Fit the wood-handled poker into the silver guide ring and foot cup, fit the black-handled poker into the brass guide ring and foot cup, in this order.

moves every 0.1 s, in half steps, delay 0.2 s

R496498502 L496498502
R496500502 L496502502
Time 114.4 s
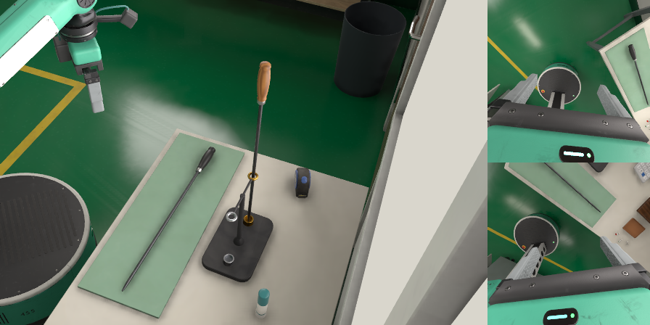C548 R438667447500600500541500409110e381642380 L444683577499600501541501409110e384651644

R496508502e504514500 L496510502e501512497
R498520501e504526500 L498520501e503524497
R498530501e507538501 L498530501e503534497
R498538501e504542500 L498538501e501540497
R496548500e500546500 L496548502e502548499
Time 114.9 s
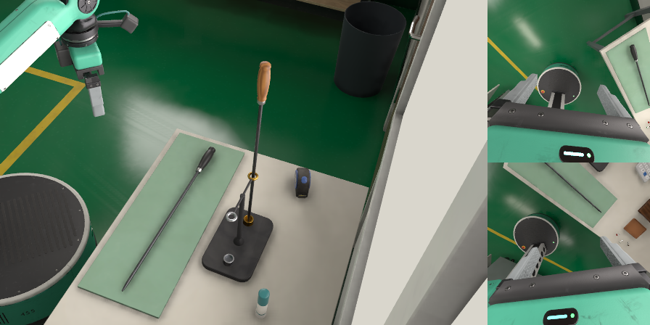C548 R438672447500600500541500409110e381646380 L444687577499600501541501409110e385656644

R496552500e497544499 L496552502e502550499
R496544502e500542500 L496546500e502546499
R496542502e504544500 L496544500e501544497
R496538502e504544500 L496538502e501542497
R496538502e504546500 L498538501e501542497
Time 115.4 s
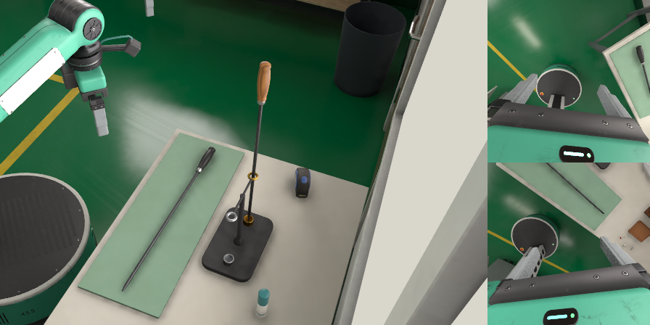C548 R438685447500600500541500409110e380658380 L444701577499600501541501409110e384668645

R496544502e504548500 L498542501e501546497
R498544501e504548500 L496544502e501546497
R497542499e504548500 L496544502e501546497
R496540500e504548500 L498542501e501544497
R496540502e504548500 L498540501e501544497
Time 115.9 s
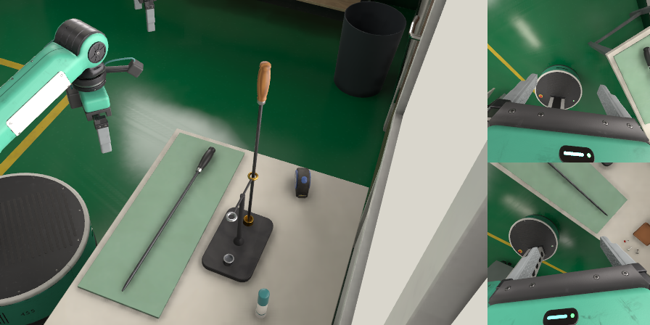C548 R438697447500600500541500409110e380670380 L444713577499600501541501409110e384680645

R496542502e504548500 L496542502e501546497
R496544502e504548500 L496542502e501548497
R498542501e504548500 L498542501e501546497
R498542501e504548500 L498544501e501546497
R496542502e504550500 L496544502e501546497
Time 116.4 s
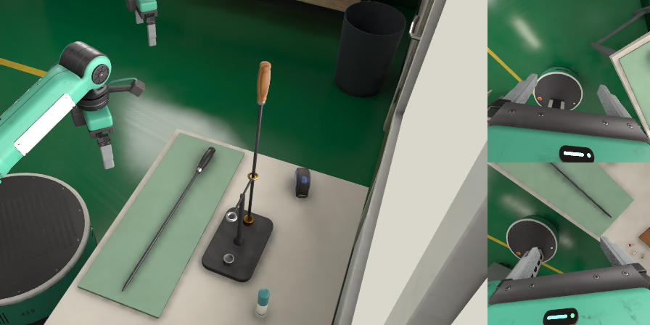C548 R438709447500600500541500409110e380682380 L444725577499600500541501409110e384693645

R496540502e507550501 L496540502e501544497
R498532501e512552502 L498532501e503540497
R498522501e512542502 L497522499e503530497
R498512501e507522501 L497512499e501516497
Re503504501
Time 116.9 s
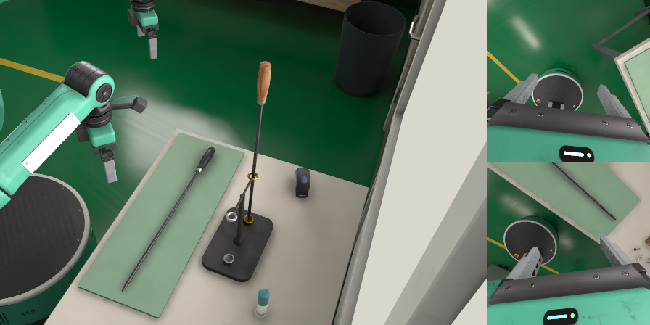C548 R438719447500600500541501409110e381694380 L444735577499600501541501409110e385703644

hold
hold
hold
hold
R505498502500504494460
R516498506497508488460e505494502 L496498502
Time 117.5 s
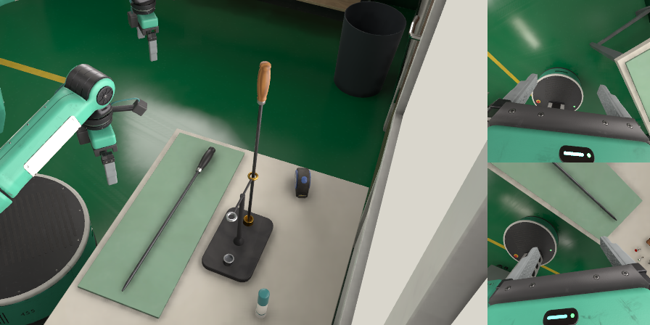C548 R438720447500600500541500409110e381694380 L444735577499600501541501409110e385704644

R528498510494512481460e509486505
R540496512494516474474e508476508
R546496511495518472500e506472508
R548496512494518470500e517482510
R548494512493518468500
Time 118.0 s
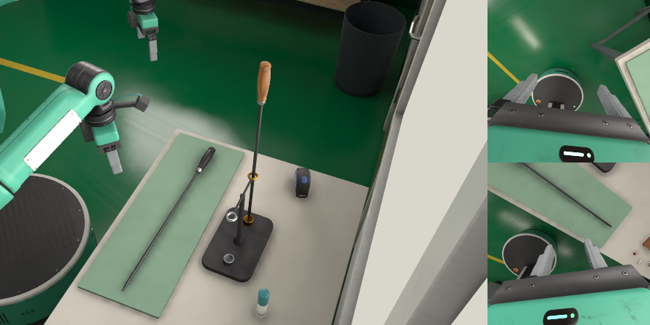C548 R446719449515599496530491405055e382690381 L444735577499600501541501409110e385704644

R548494512493518468500
R548494512491520469500
R548494510491520469500
R548492510493520468500
R548492510493520468500
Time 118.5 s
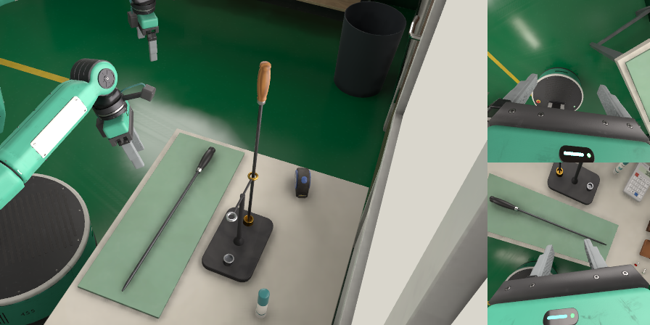C548 R460719452540590483508478403055e389686385 L444735577499600501541501409110e385704644

R546492511491518469500
R546492511491518469500
R545490509494518470500
R545490509494518470500
R545490509493520468500
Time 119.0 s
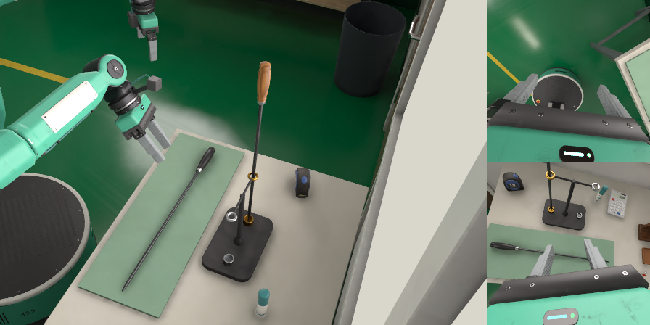C548 R473717454559574468483472405055e394671393 L444735577499600501541501409110e385704644

R545490509493520468500
R543490510491518469500
R543490510491518469500
R543490510492518471500e552474563
R543490510492518471500e554484562
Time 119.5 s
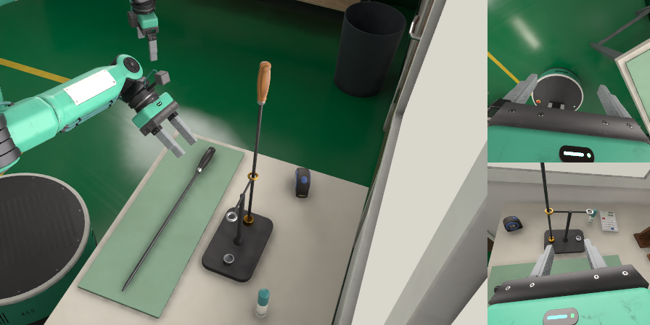C548 R486715457570552451459474413055e405658408 L444735577499600501541501409110e385704644

R541490511493518468500e557496558
R541488509493520468500e556500561
R541488509491520469500e555498568
R540490512491518469500
R538490512492518471500
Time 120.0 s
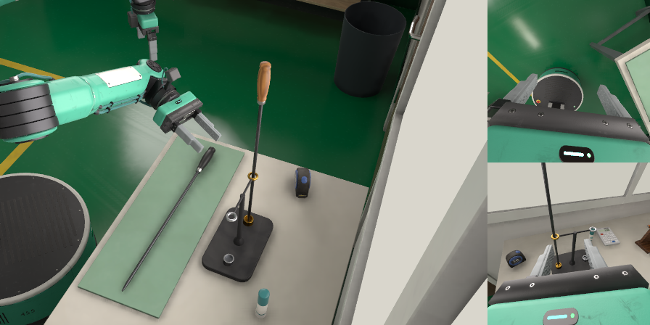C548 R499713459571528435437483424055e419656425 L444735577499600501541501409110e385704644

R537490511492518471500
R532490510493516473500
R526492511495512478500
R516494508496508484500
R508494503496506491500
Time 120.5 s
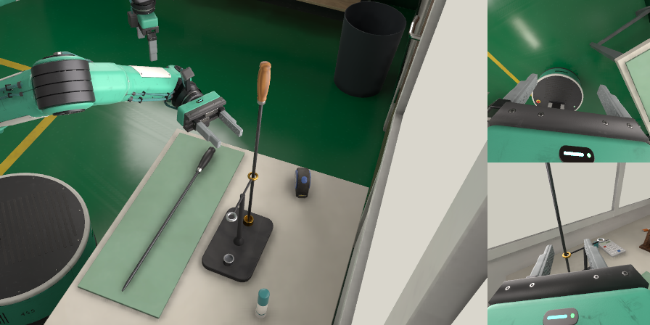C548 R509711462564505423423497436055e430657441 L444735577499600501541501409110e385704644

R503496501
hold
hold
hold
hold
hold
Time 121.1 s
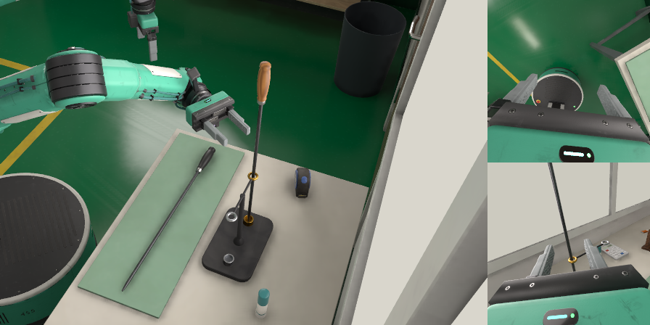C548 R511711463561500421421500439055e432658444 L444735577499600501541501409110e385704644

R496494500
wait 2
R496496502
hold
R497496499500500500480
R506498489
R519498477e507512491
R529498466e505514487
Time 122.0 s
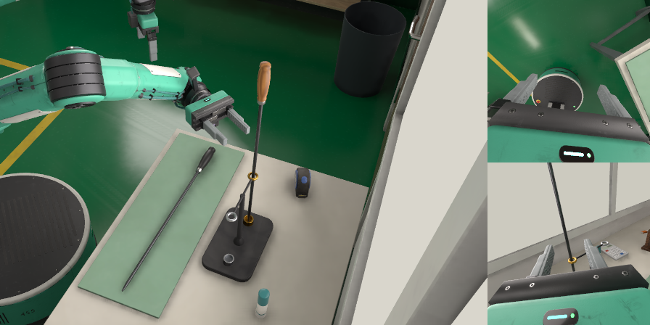C548 R511710463561500421421500439045e431658444 L444735577499600501541501409110e385704644

R533498460499500498500e504514488
R533496460e504514488
R530496463
R523496473
R513496484
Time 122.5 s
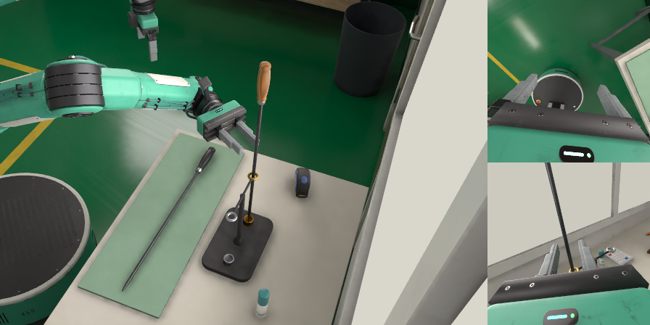C548 R520710453561500420420500439035e431661439 L444735577499600501541501409110e385704644

R504496494
hold
hold
R496498502500500500465
hold
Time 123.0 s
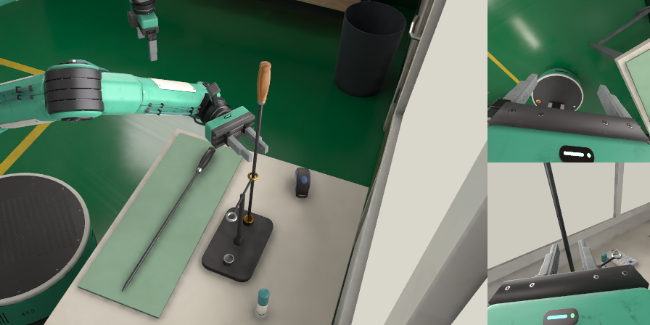C548 R523710449561499421421500439035e431661439 L444735577499600501541501409110e385704644

hold
hold
R498496501
hold
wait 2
R496478500
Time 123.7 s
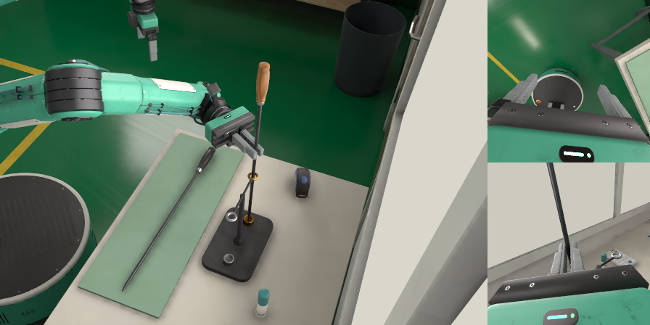C548 R523710449561500421421500439007e431661439 L444735577499600501541501409110e385704644

R497456499
R496434500502498499500 L496498502
R496420500e478476490
R496404502e475474491
R498394501e473470498
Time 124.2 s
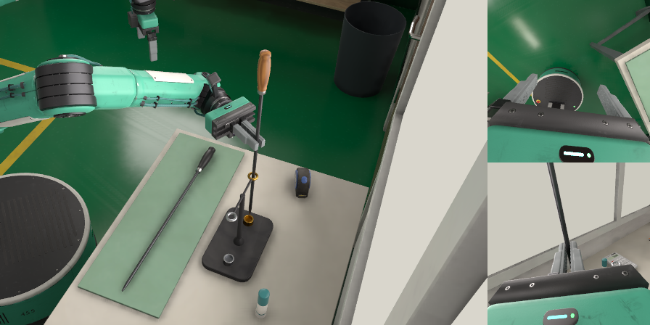C548 R523698449561501421421500439007e427656436 L444735577499600501541501409110e384704644

R498390501e473468503
R496388502e481480495
R497388503e485490491
R496392495e485488495
R485404476e474486485
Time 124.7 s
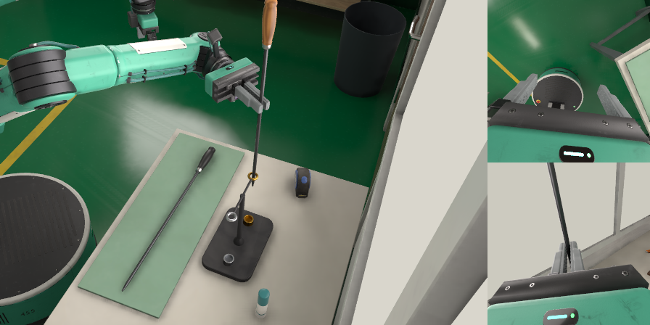C548 R523669449561501421421500439007e419649434 L444735577499600501541501409110e385704644

R474424453e466490465
R464460424e460504441
R457490407e455514430
R459502407e452516433
R461502419
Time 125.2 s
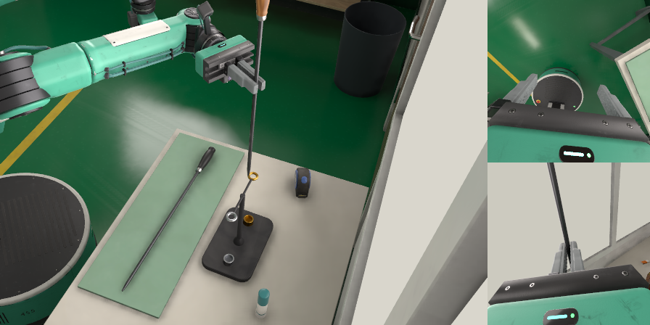C548 R517654433562500421421501438007e408648420 L444735577499600501541501409110e385704644

R469504441
R478508464
R489506483
hold
hold
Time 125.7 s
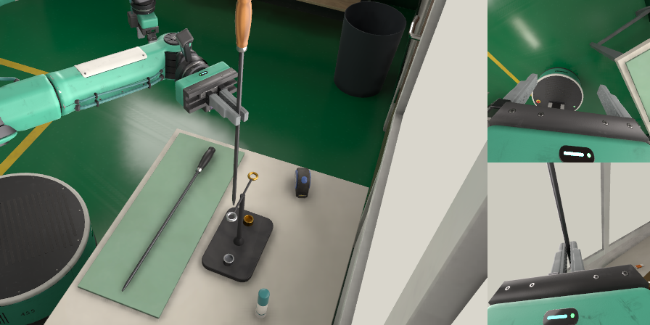C548 R511657419561500421421501439007e400653409 L444735577499600501541501409110e384704644

hold
hold
R496510502
R496524502498502501500
R496534500
R496538502
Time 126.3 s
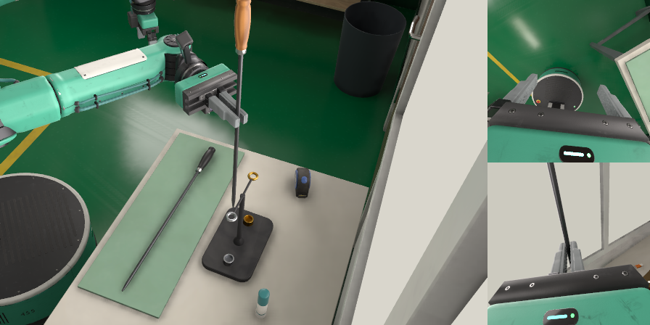C548 R511659419561500421421501439007e401653409 L444735577499600501541501409110e385704644

R496538502e515520494
R496538502
R496544500
R496552502
R496570502
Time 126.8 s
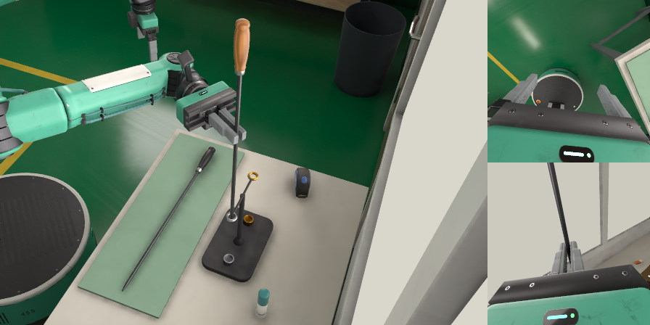C548 R511670419561500420420500439007e403658407 L444735577499600501541501409110e384704644

R498586501e522506512
R498592501e527506517
R496590502e529502523
R496582500e531498526
R496568500e528504521
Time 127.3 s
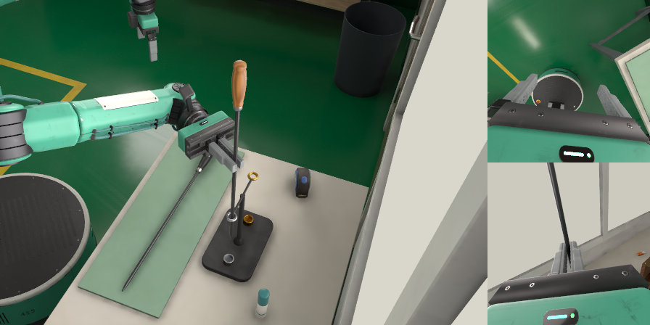C548 R511692419561500420420500439007e408660410 L444735577499600501541501409110e384704644

R496550502e524512511
R496540502e520504517
R496526502e516492523
R496514502e513490521
R496504502e510494513
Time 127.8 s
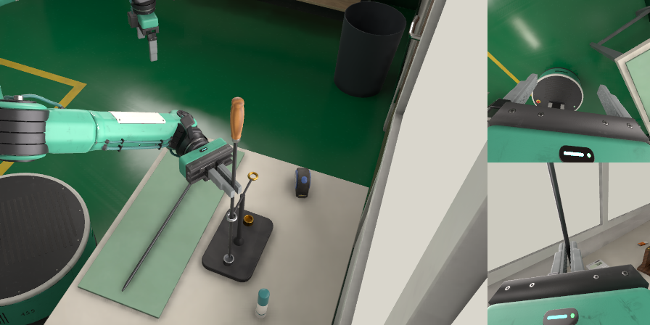C548 R511709419561500420420500439007e414660414 L444735577499600501541501409110e384704644

Re505498507
hold
hold
R498498501500500500538
hold
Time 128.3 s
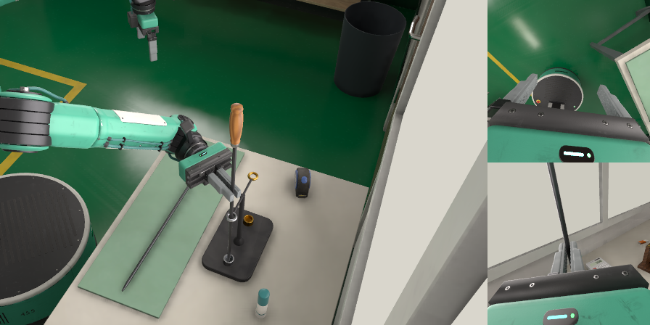C548 R511710419561500420420500439007e414659416 L444735577499600501541501409110e384704644

hold
hold
hold
hold
R485496515
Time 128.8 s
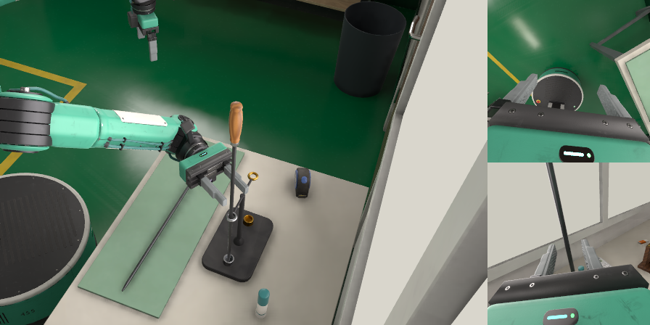C548 R511710419561500420420500439045e414659416 L444735577499600501541501409110e385704644

R472498531502500499500
R465506541511504500500
R462518540520510502500
R466528532528516504500
R471530523532518504500
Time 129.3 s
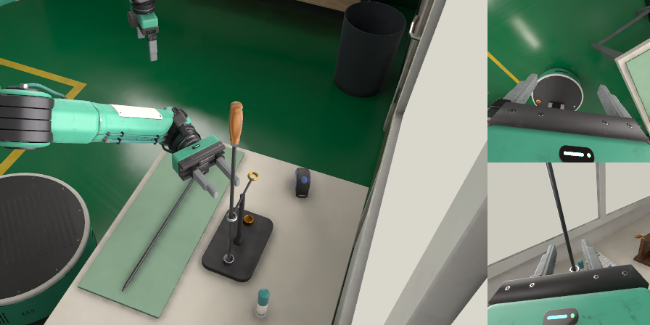C548 R504712426558507419419504442045e415659417 L444735577499600501541501409110e384704644

R474532520535518505500
R474532520535516505500
R472532521532516504500
R473532522532518504500
R474532522535518505500e507526486
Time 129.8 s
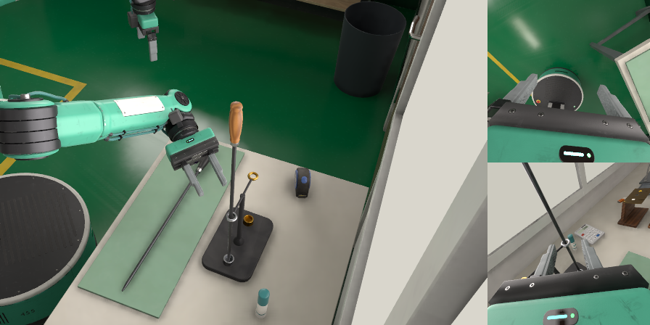C548 R497722432544535417410516459045e417663414 L444735577499600501541501409110e385704644

R475532523535516505500e506528484
R473534522534516503500
R473532524532518504500
R473530524532518504500
R474530526535516505500
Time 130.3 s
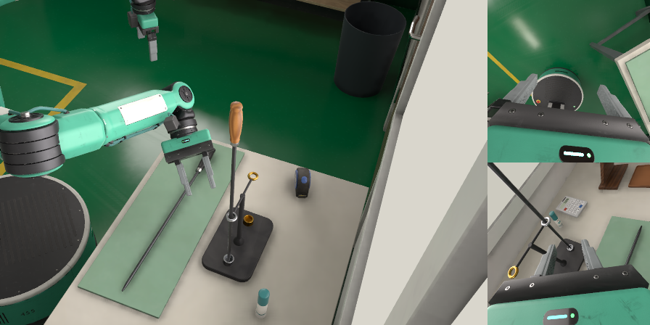C548 R491732438529561427404522480045e417670410 L444735577499600501541501409110e385704644

R474532526535516505500
R474530526534518503500
R474530526534518503500
R473530529535516505500
R473530529535516505500
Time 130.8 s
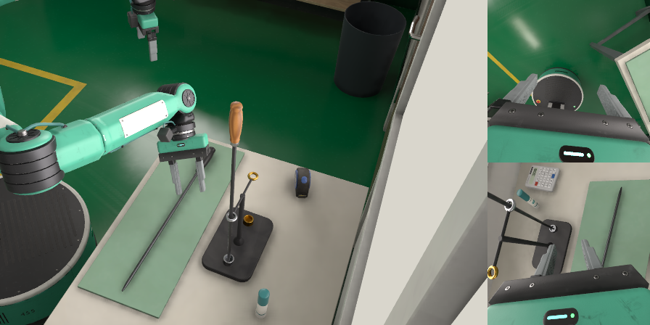C548 R485741445516583446402521503045e416676405 L444735577499600501541501409110e385704644

R475528528534518503500e493538477
R475528528534518503500
R475528528535516505500
R476526530533516506500
R476526530532516504500
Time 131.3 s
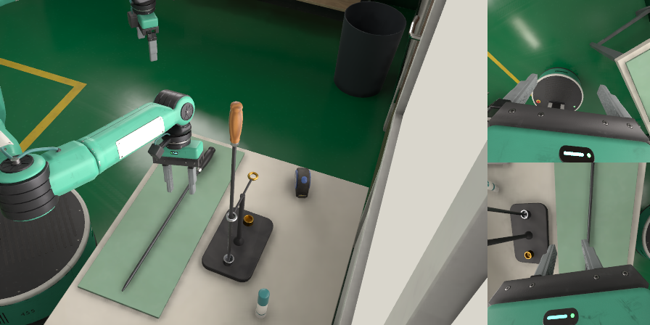C548 R478749453506596474404512524045e413686398 L444735577499600501541501409110e385704644

R477524527529516503500
R481518521525514503500
R487512516518508501500
R491506510512504502500
hold
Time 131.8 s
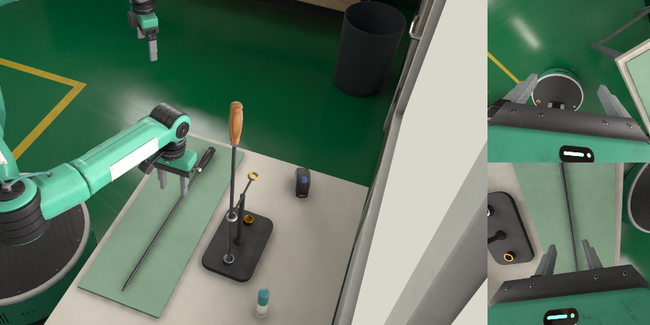C548 R473756459501600497407502538045e409695393 L444735577499600501541501409110e384704644

R496498502
hold
hold
R498514501500500500490
R498532501
R499548498
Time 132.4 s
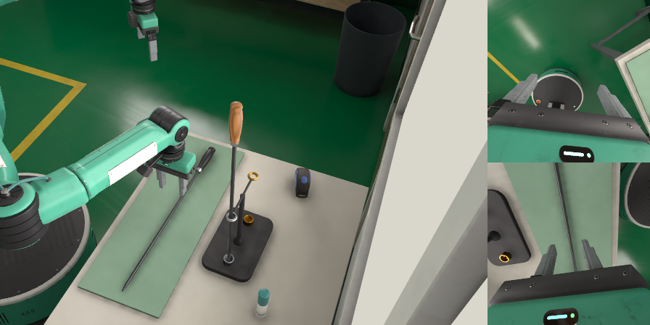C548 R473757460500600500408500539036e408696393 L444735577499600501541501409110e384704644

R499556498
R497552499
R498542501e508510503
R498536501e508508503
R498534501502502499500
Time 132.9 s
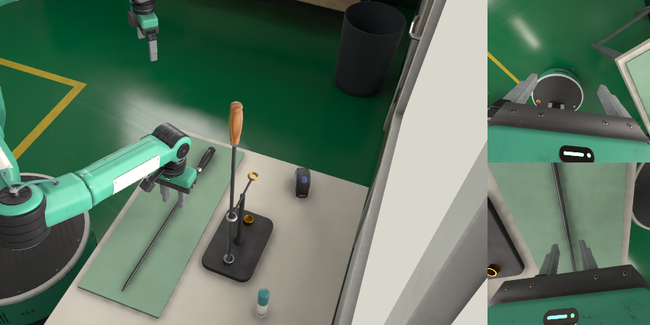C548 R473771459500600499408500538035e410698393 L444735577499600501541501409110e385704644

R498524501
R498514501
R498506501
hold
hold
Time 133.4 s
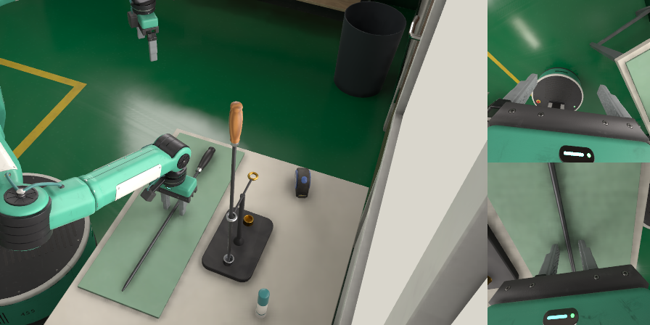C548 R474778460500600500408500539035e411698394 L444735577499600501541501409110e384704644

R496496502500500500465
hold
hold
hold
hold
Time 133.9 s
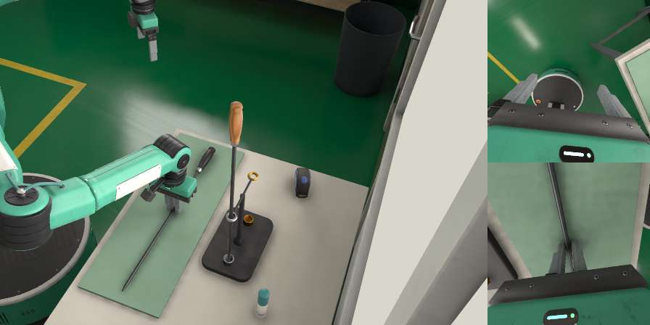C548 R473778460500600500408500539007e411698394 L444735577499600501541501409110e384704644

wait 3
R500478500500504496500
R502458499502508488500
R503432501505514481500
R506416504507520475500
R512408504506522474500
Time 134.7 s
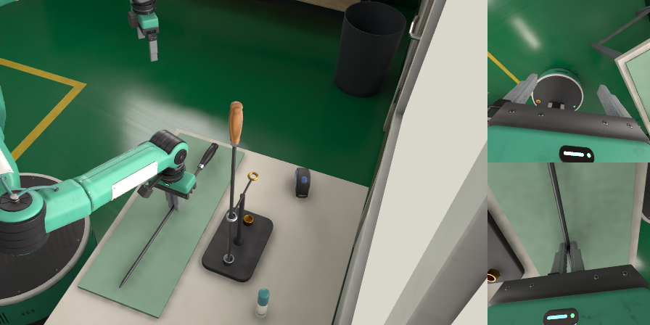C548 R474770459508600502411507545008e407702390 L444735577499600501541501409110e384704644

R519410503505522472500
R526414504507524471500
R528418504507524471500
R529418503507522471500
R529418503507522471500
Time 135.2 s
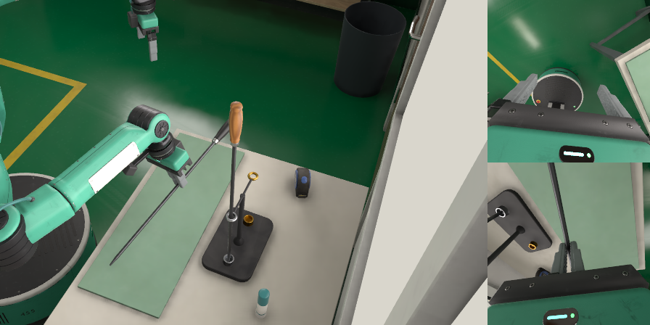C548 R480747460534594504427524564008e402706387 L444735577499600501541501409110e384704644

R530416505507524471500
R528418504507524471500
R528418504507522471500e508476508
R529416501507522471500e510478509
R529416501507524471500
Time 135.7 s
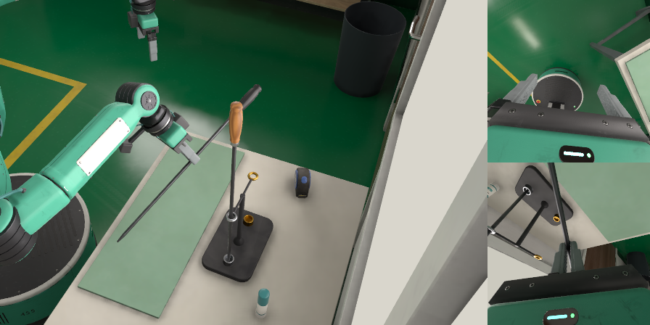C548 R489725461559581500451535580008e402701388 L444735577499600501541501409110e384704644

R527418502507524471500
R527414502507524469500
R527416502505524470500
R524416501505522472500
R524416501507522471500
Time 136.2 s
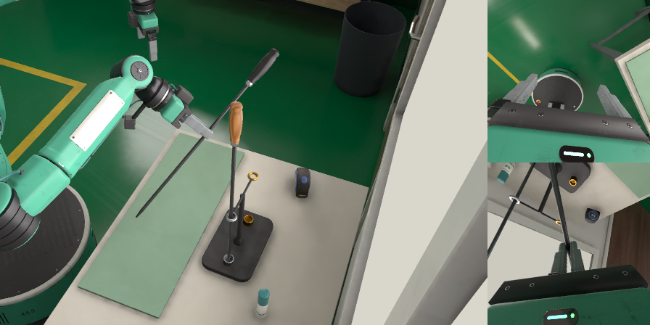C548 R497703461577563489481539590008e405691391 L444735577499600501541501409110e384704644

R524414501507524471500
R524416501505524472500e518456527
R524416501505524472500e517454530
R523418499507524469500e516454532
R523416497507524469500
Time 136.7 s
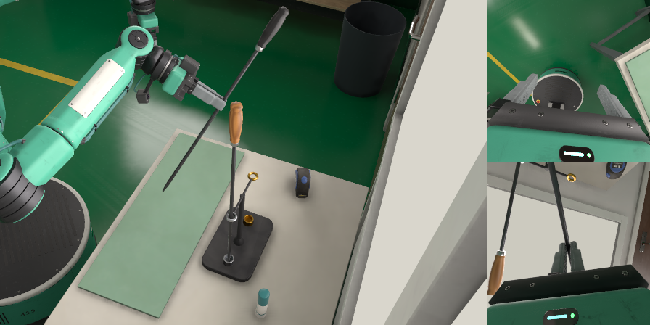C548 R505681461587542474512533594008e408679398 L444735577499600501541501409110e384704644

R522422495507522471500
R525428492507522471500
R528438488505524472500
R531450481505524472500
R533460475507524471500
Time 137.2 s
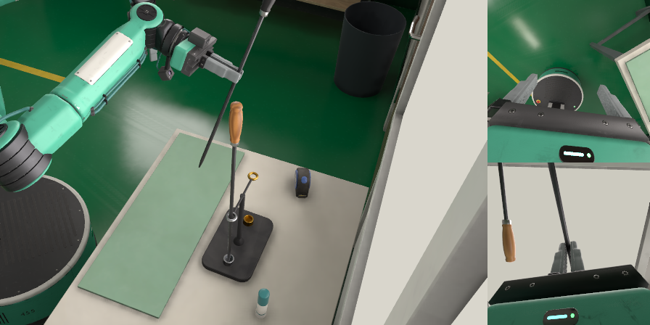C548 R512662459588520457540519590008e412668407 L444735577499600501541501409110e384704644

R533474469505522472500
R533486469504520474500e527502523
R524496475505516481500
R513502484504510488500
R503500492
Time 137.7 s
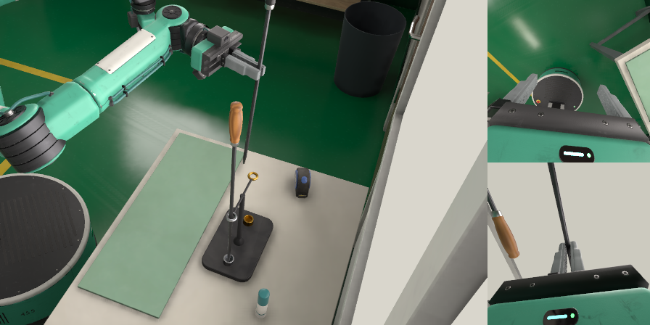C548 R522656451581503441559502581008e417666413 L444735577499600501541501409110e385704644

R497498499499502498500
hold
hold
R496510502
R496524502
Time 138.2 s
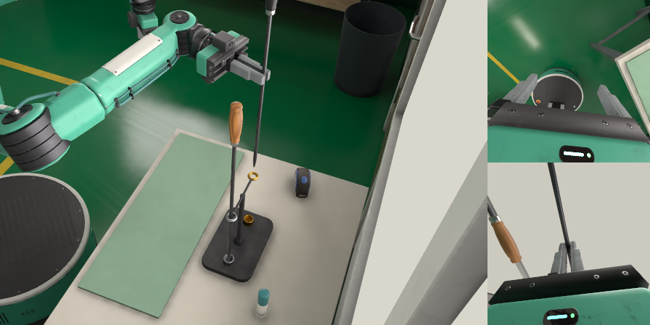C548 R523657450579501439561500579008e418666413 L444735577499600501541501409110e384704644

R496534502
R496536502
R494538502
R496540502
R496544502
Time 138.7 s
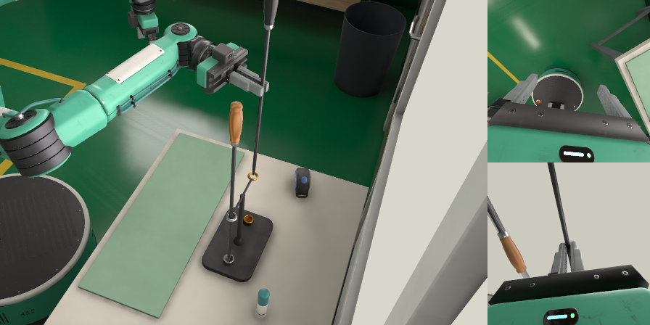C548 R523667450579501439561500579008e419669412 L444735577499600501541501409110e384704644

R496552502e512524497
R497568499
R498584501e512516504
R497592503e511492517
R497592503e512484523
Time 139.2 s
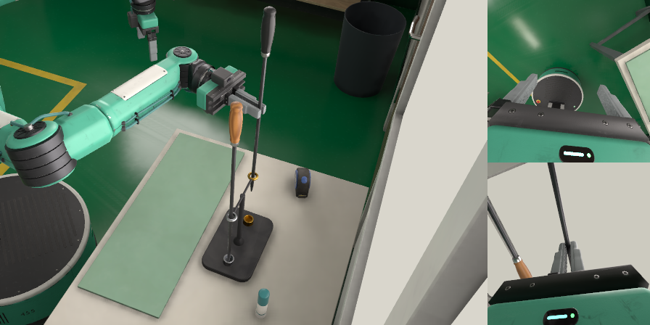C548 R523685450579501439561500579008e421675411 L444735577499600501541501409110e384704644

R496580502e514482529
R496568500e514478533
R496550500e514478533
R496538502e515490524
R498526501e512496519
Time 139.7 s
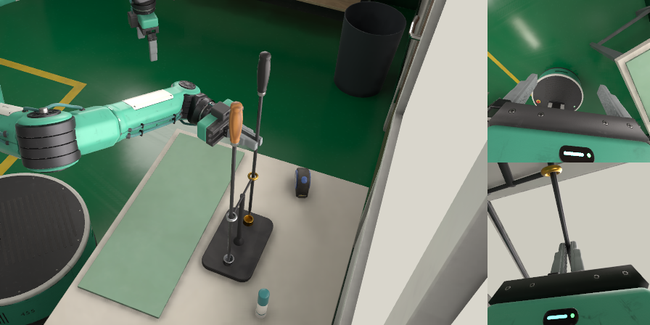C548 R523706450579501439561500579008e423669417 L444735577499600501541501409110e384704644

R498516501e509494516
R496506502e507496512
Re505498507
hold
hold
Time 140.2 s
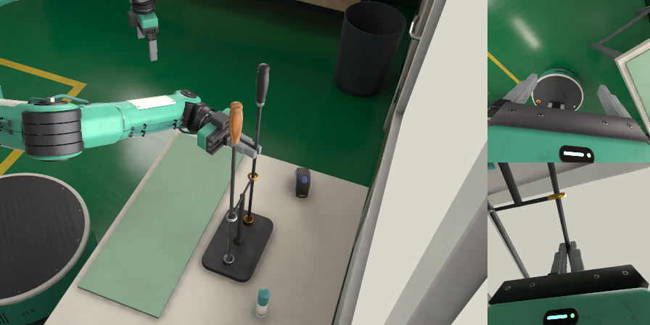C548 R523710450579500439561500579008e425668420 L444735577499600501541501409110e385704644

R497502499500500500537
hold
R498500501
hold
hold
hold
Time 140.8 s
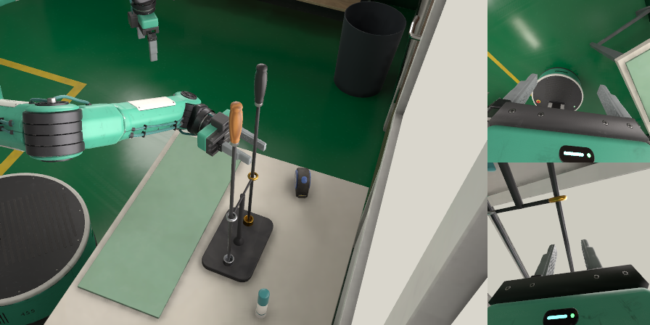C548 R523711450579500439561500579045e425668420 L444735577499600501541501409110e385704644

R490496506
R477496516
R460496530
R444496543e503474527
R439496545e501460539
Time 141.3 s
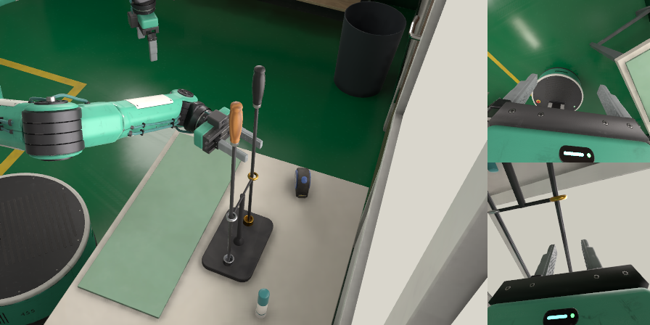C548 R518710454579500439561500579045e425667421 L444735577499600501541501409110e385704644

R442494544e503470533
R453496533e505486522
R468498522
R483498511
R492498506
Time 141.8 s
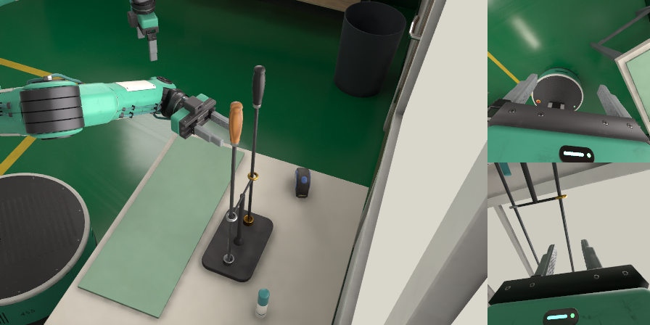C548 R506710463579500439561500579045e424661427 L444735577499600501541501409110e385704644

hold
hold
hold
hold
hold
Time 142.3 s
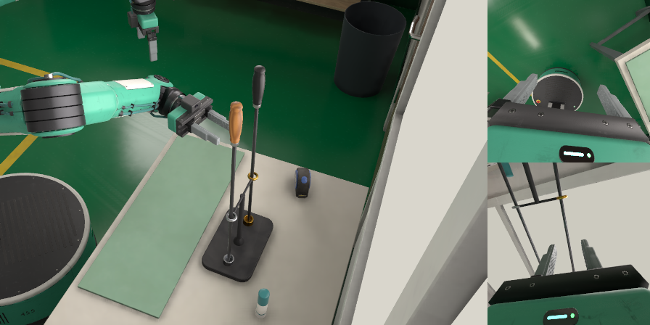C548 R505710464579500439561500579045e425661427 L444735577499600501541501409110e385704644

hold
hold
hold
hold
hold
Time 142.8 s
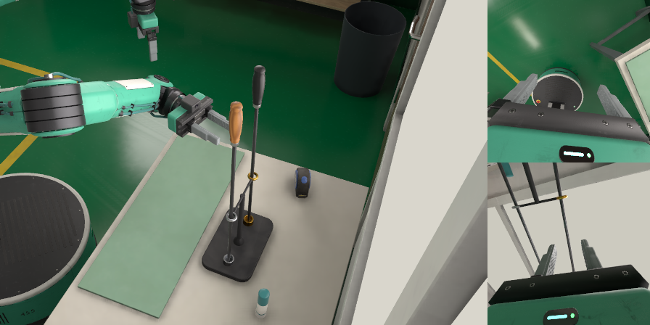C548 R505710464579500439561500579045e425661427 L444735577499600501541501409110e385704644

done
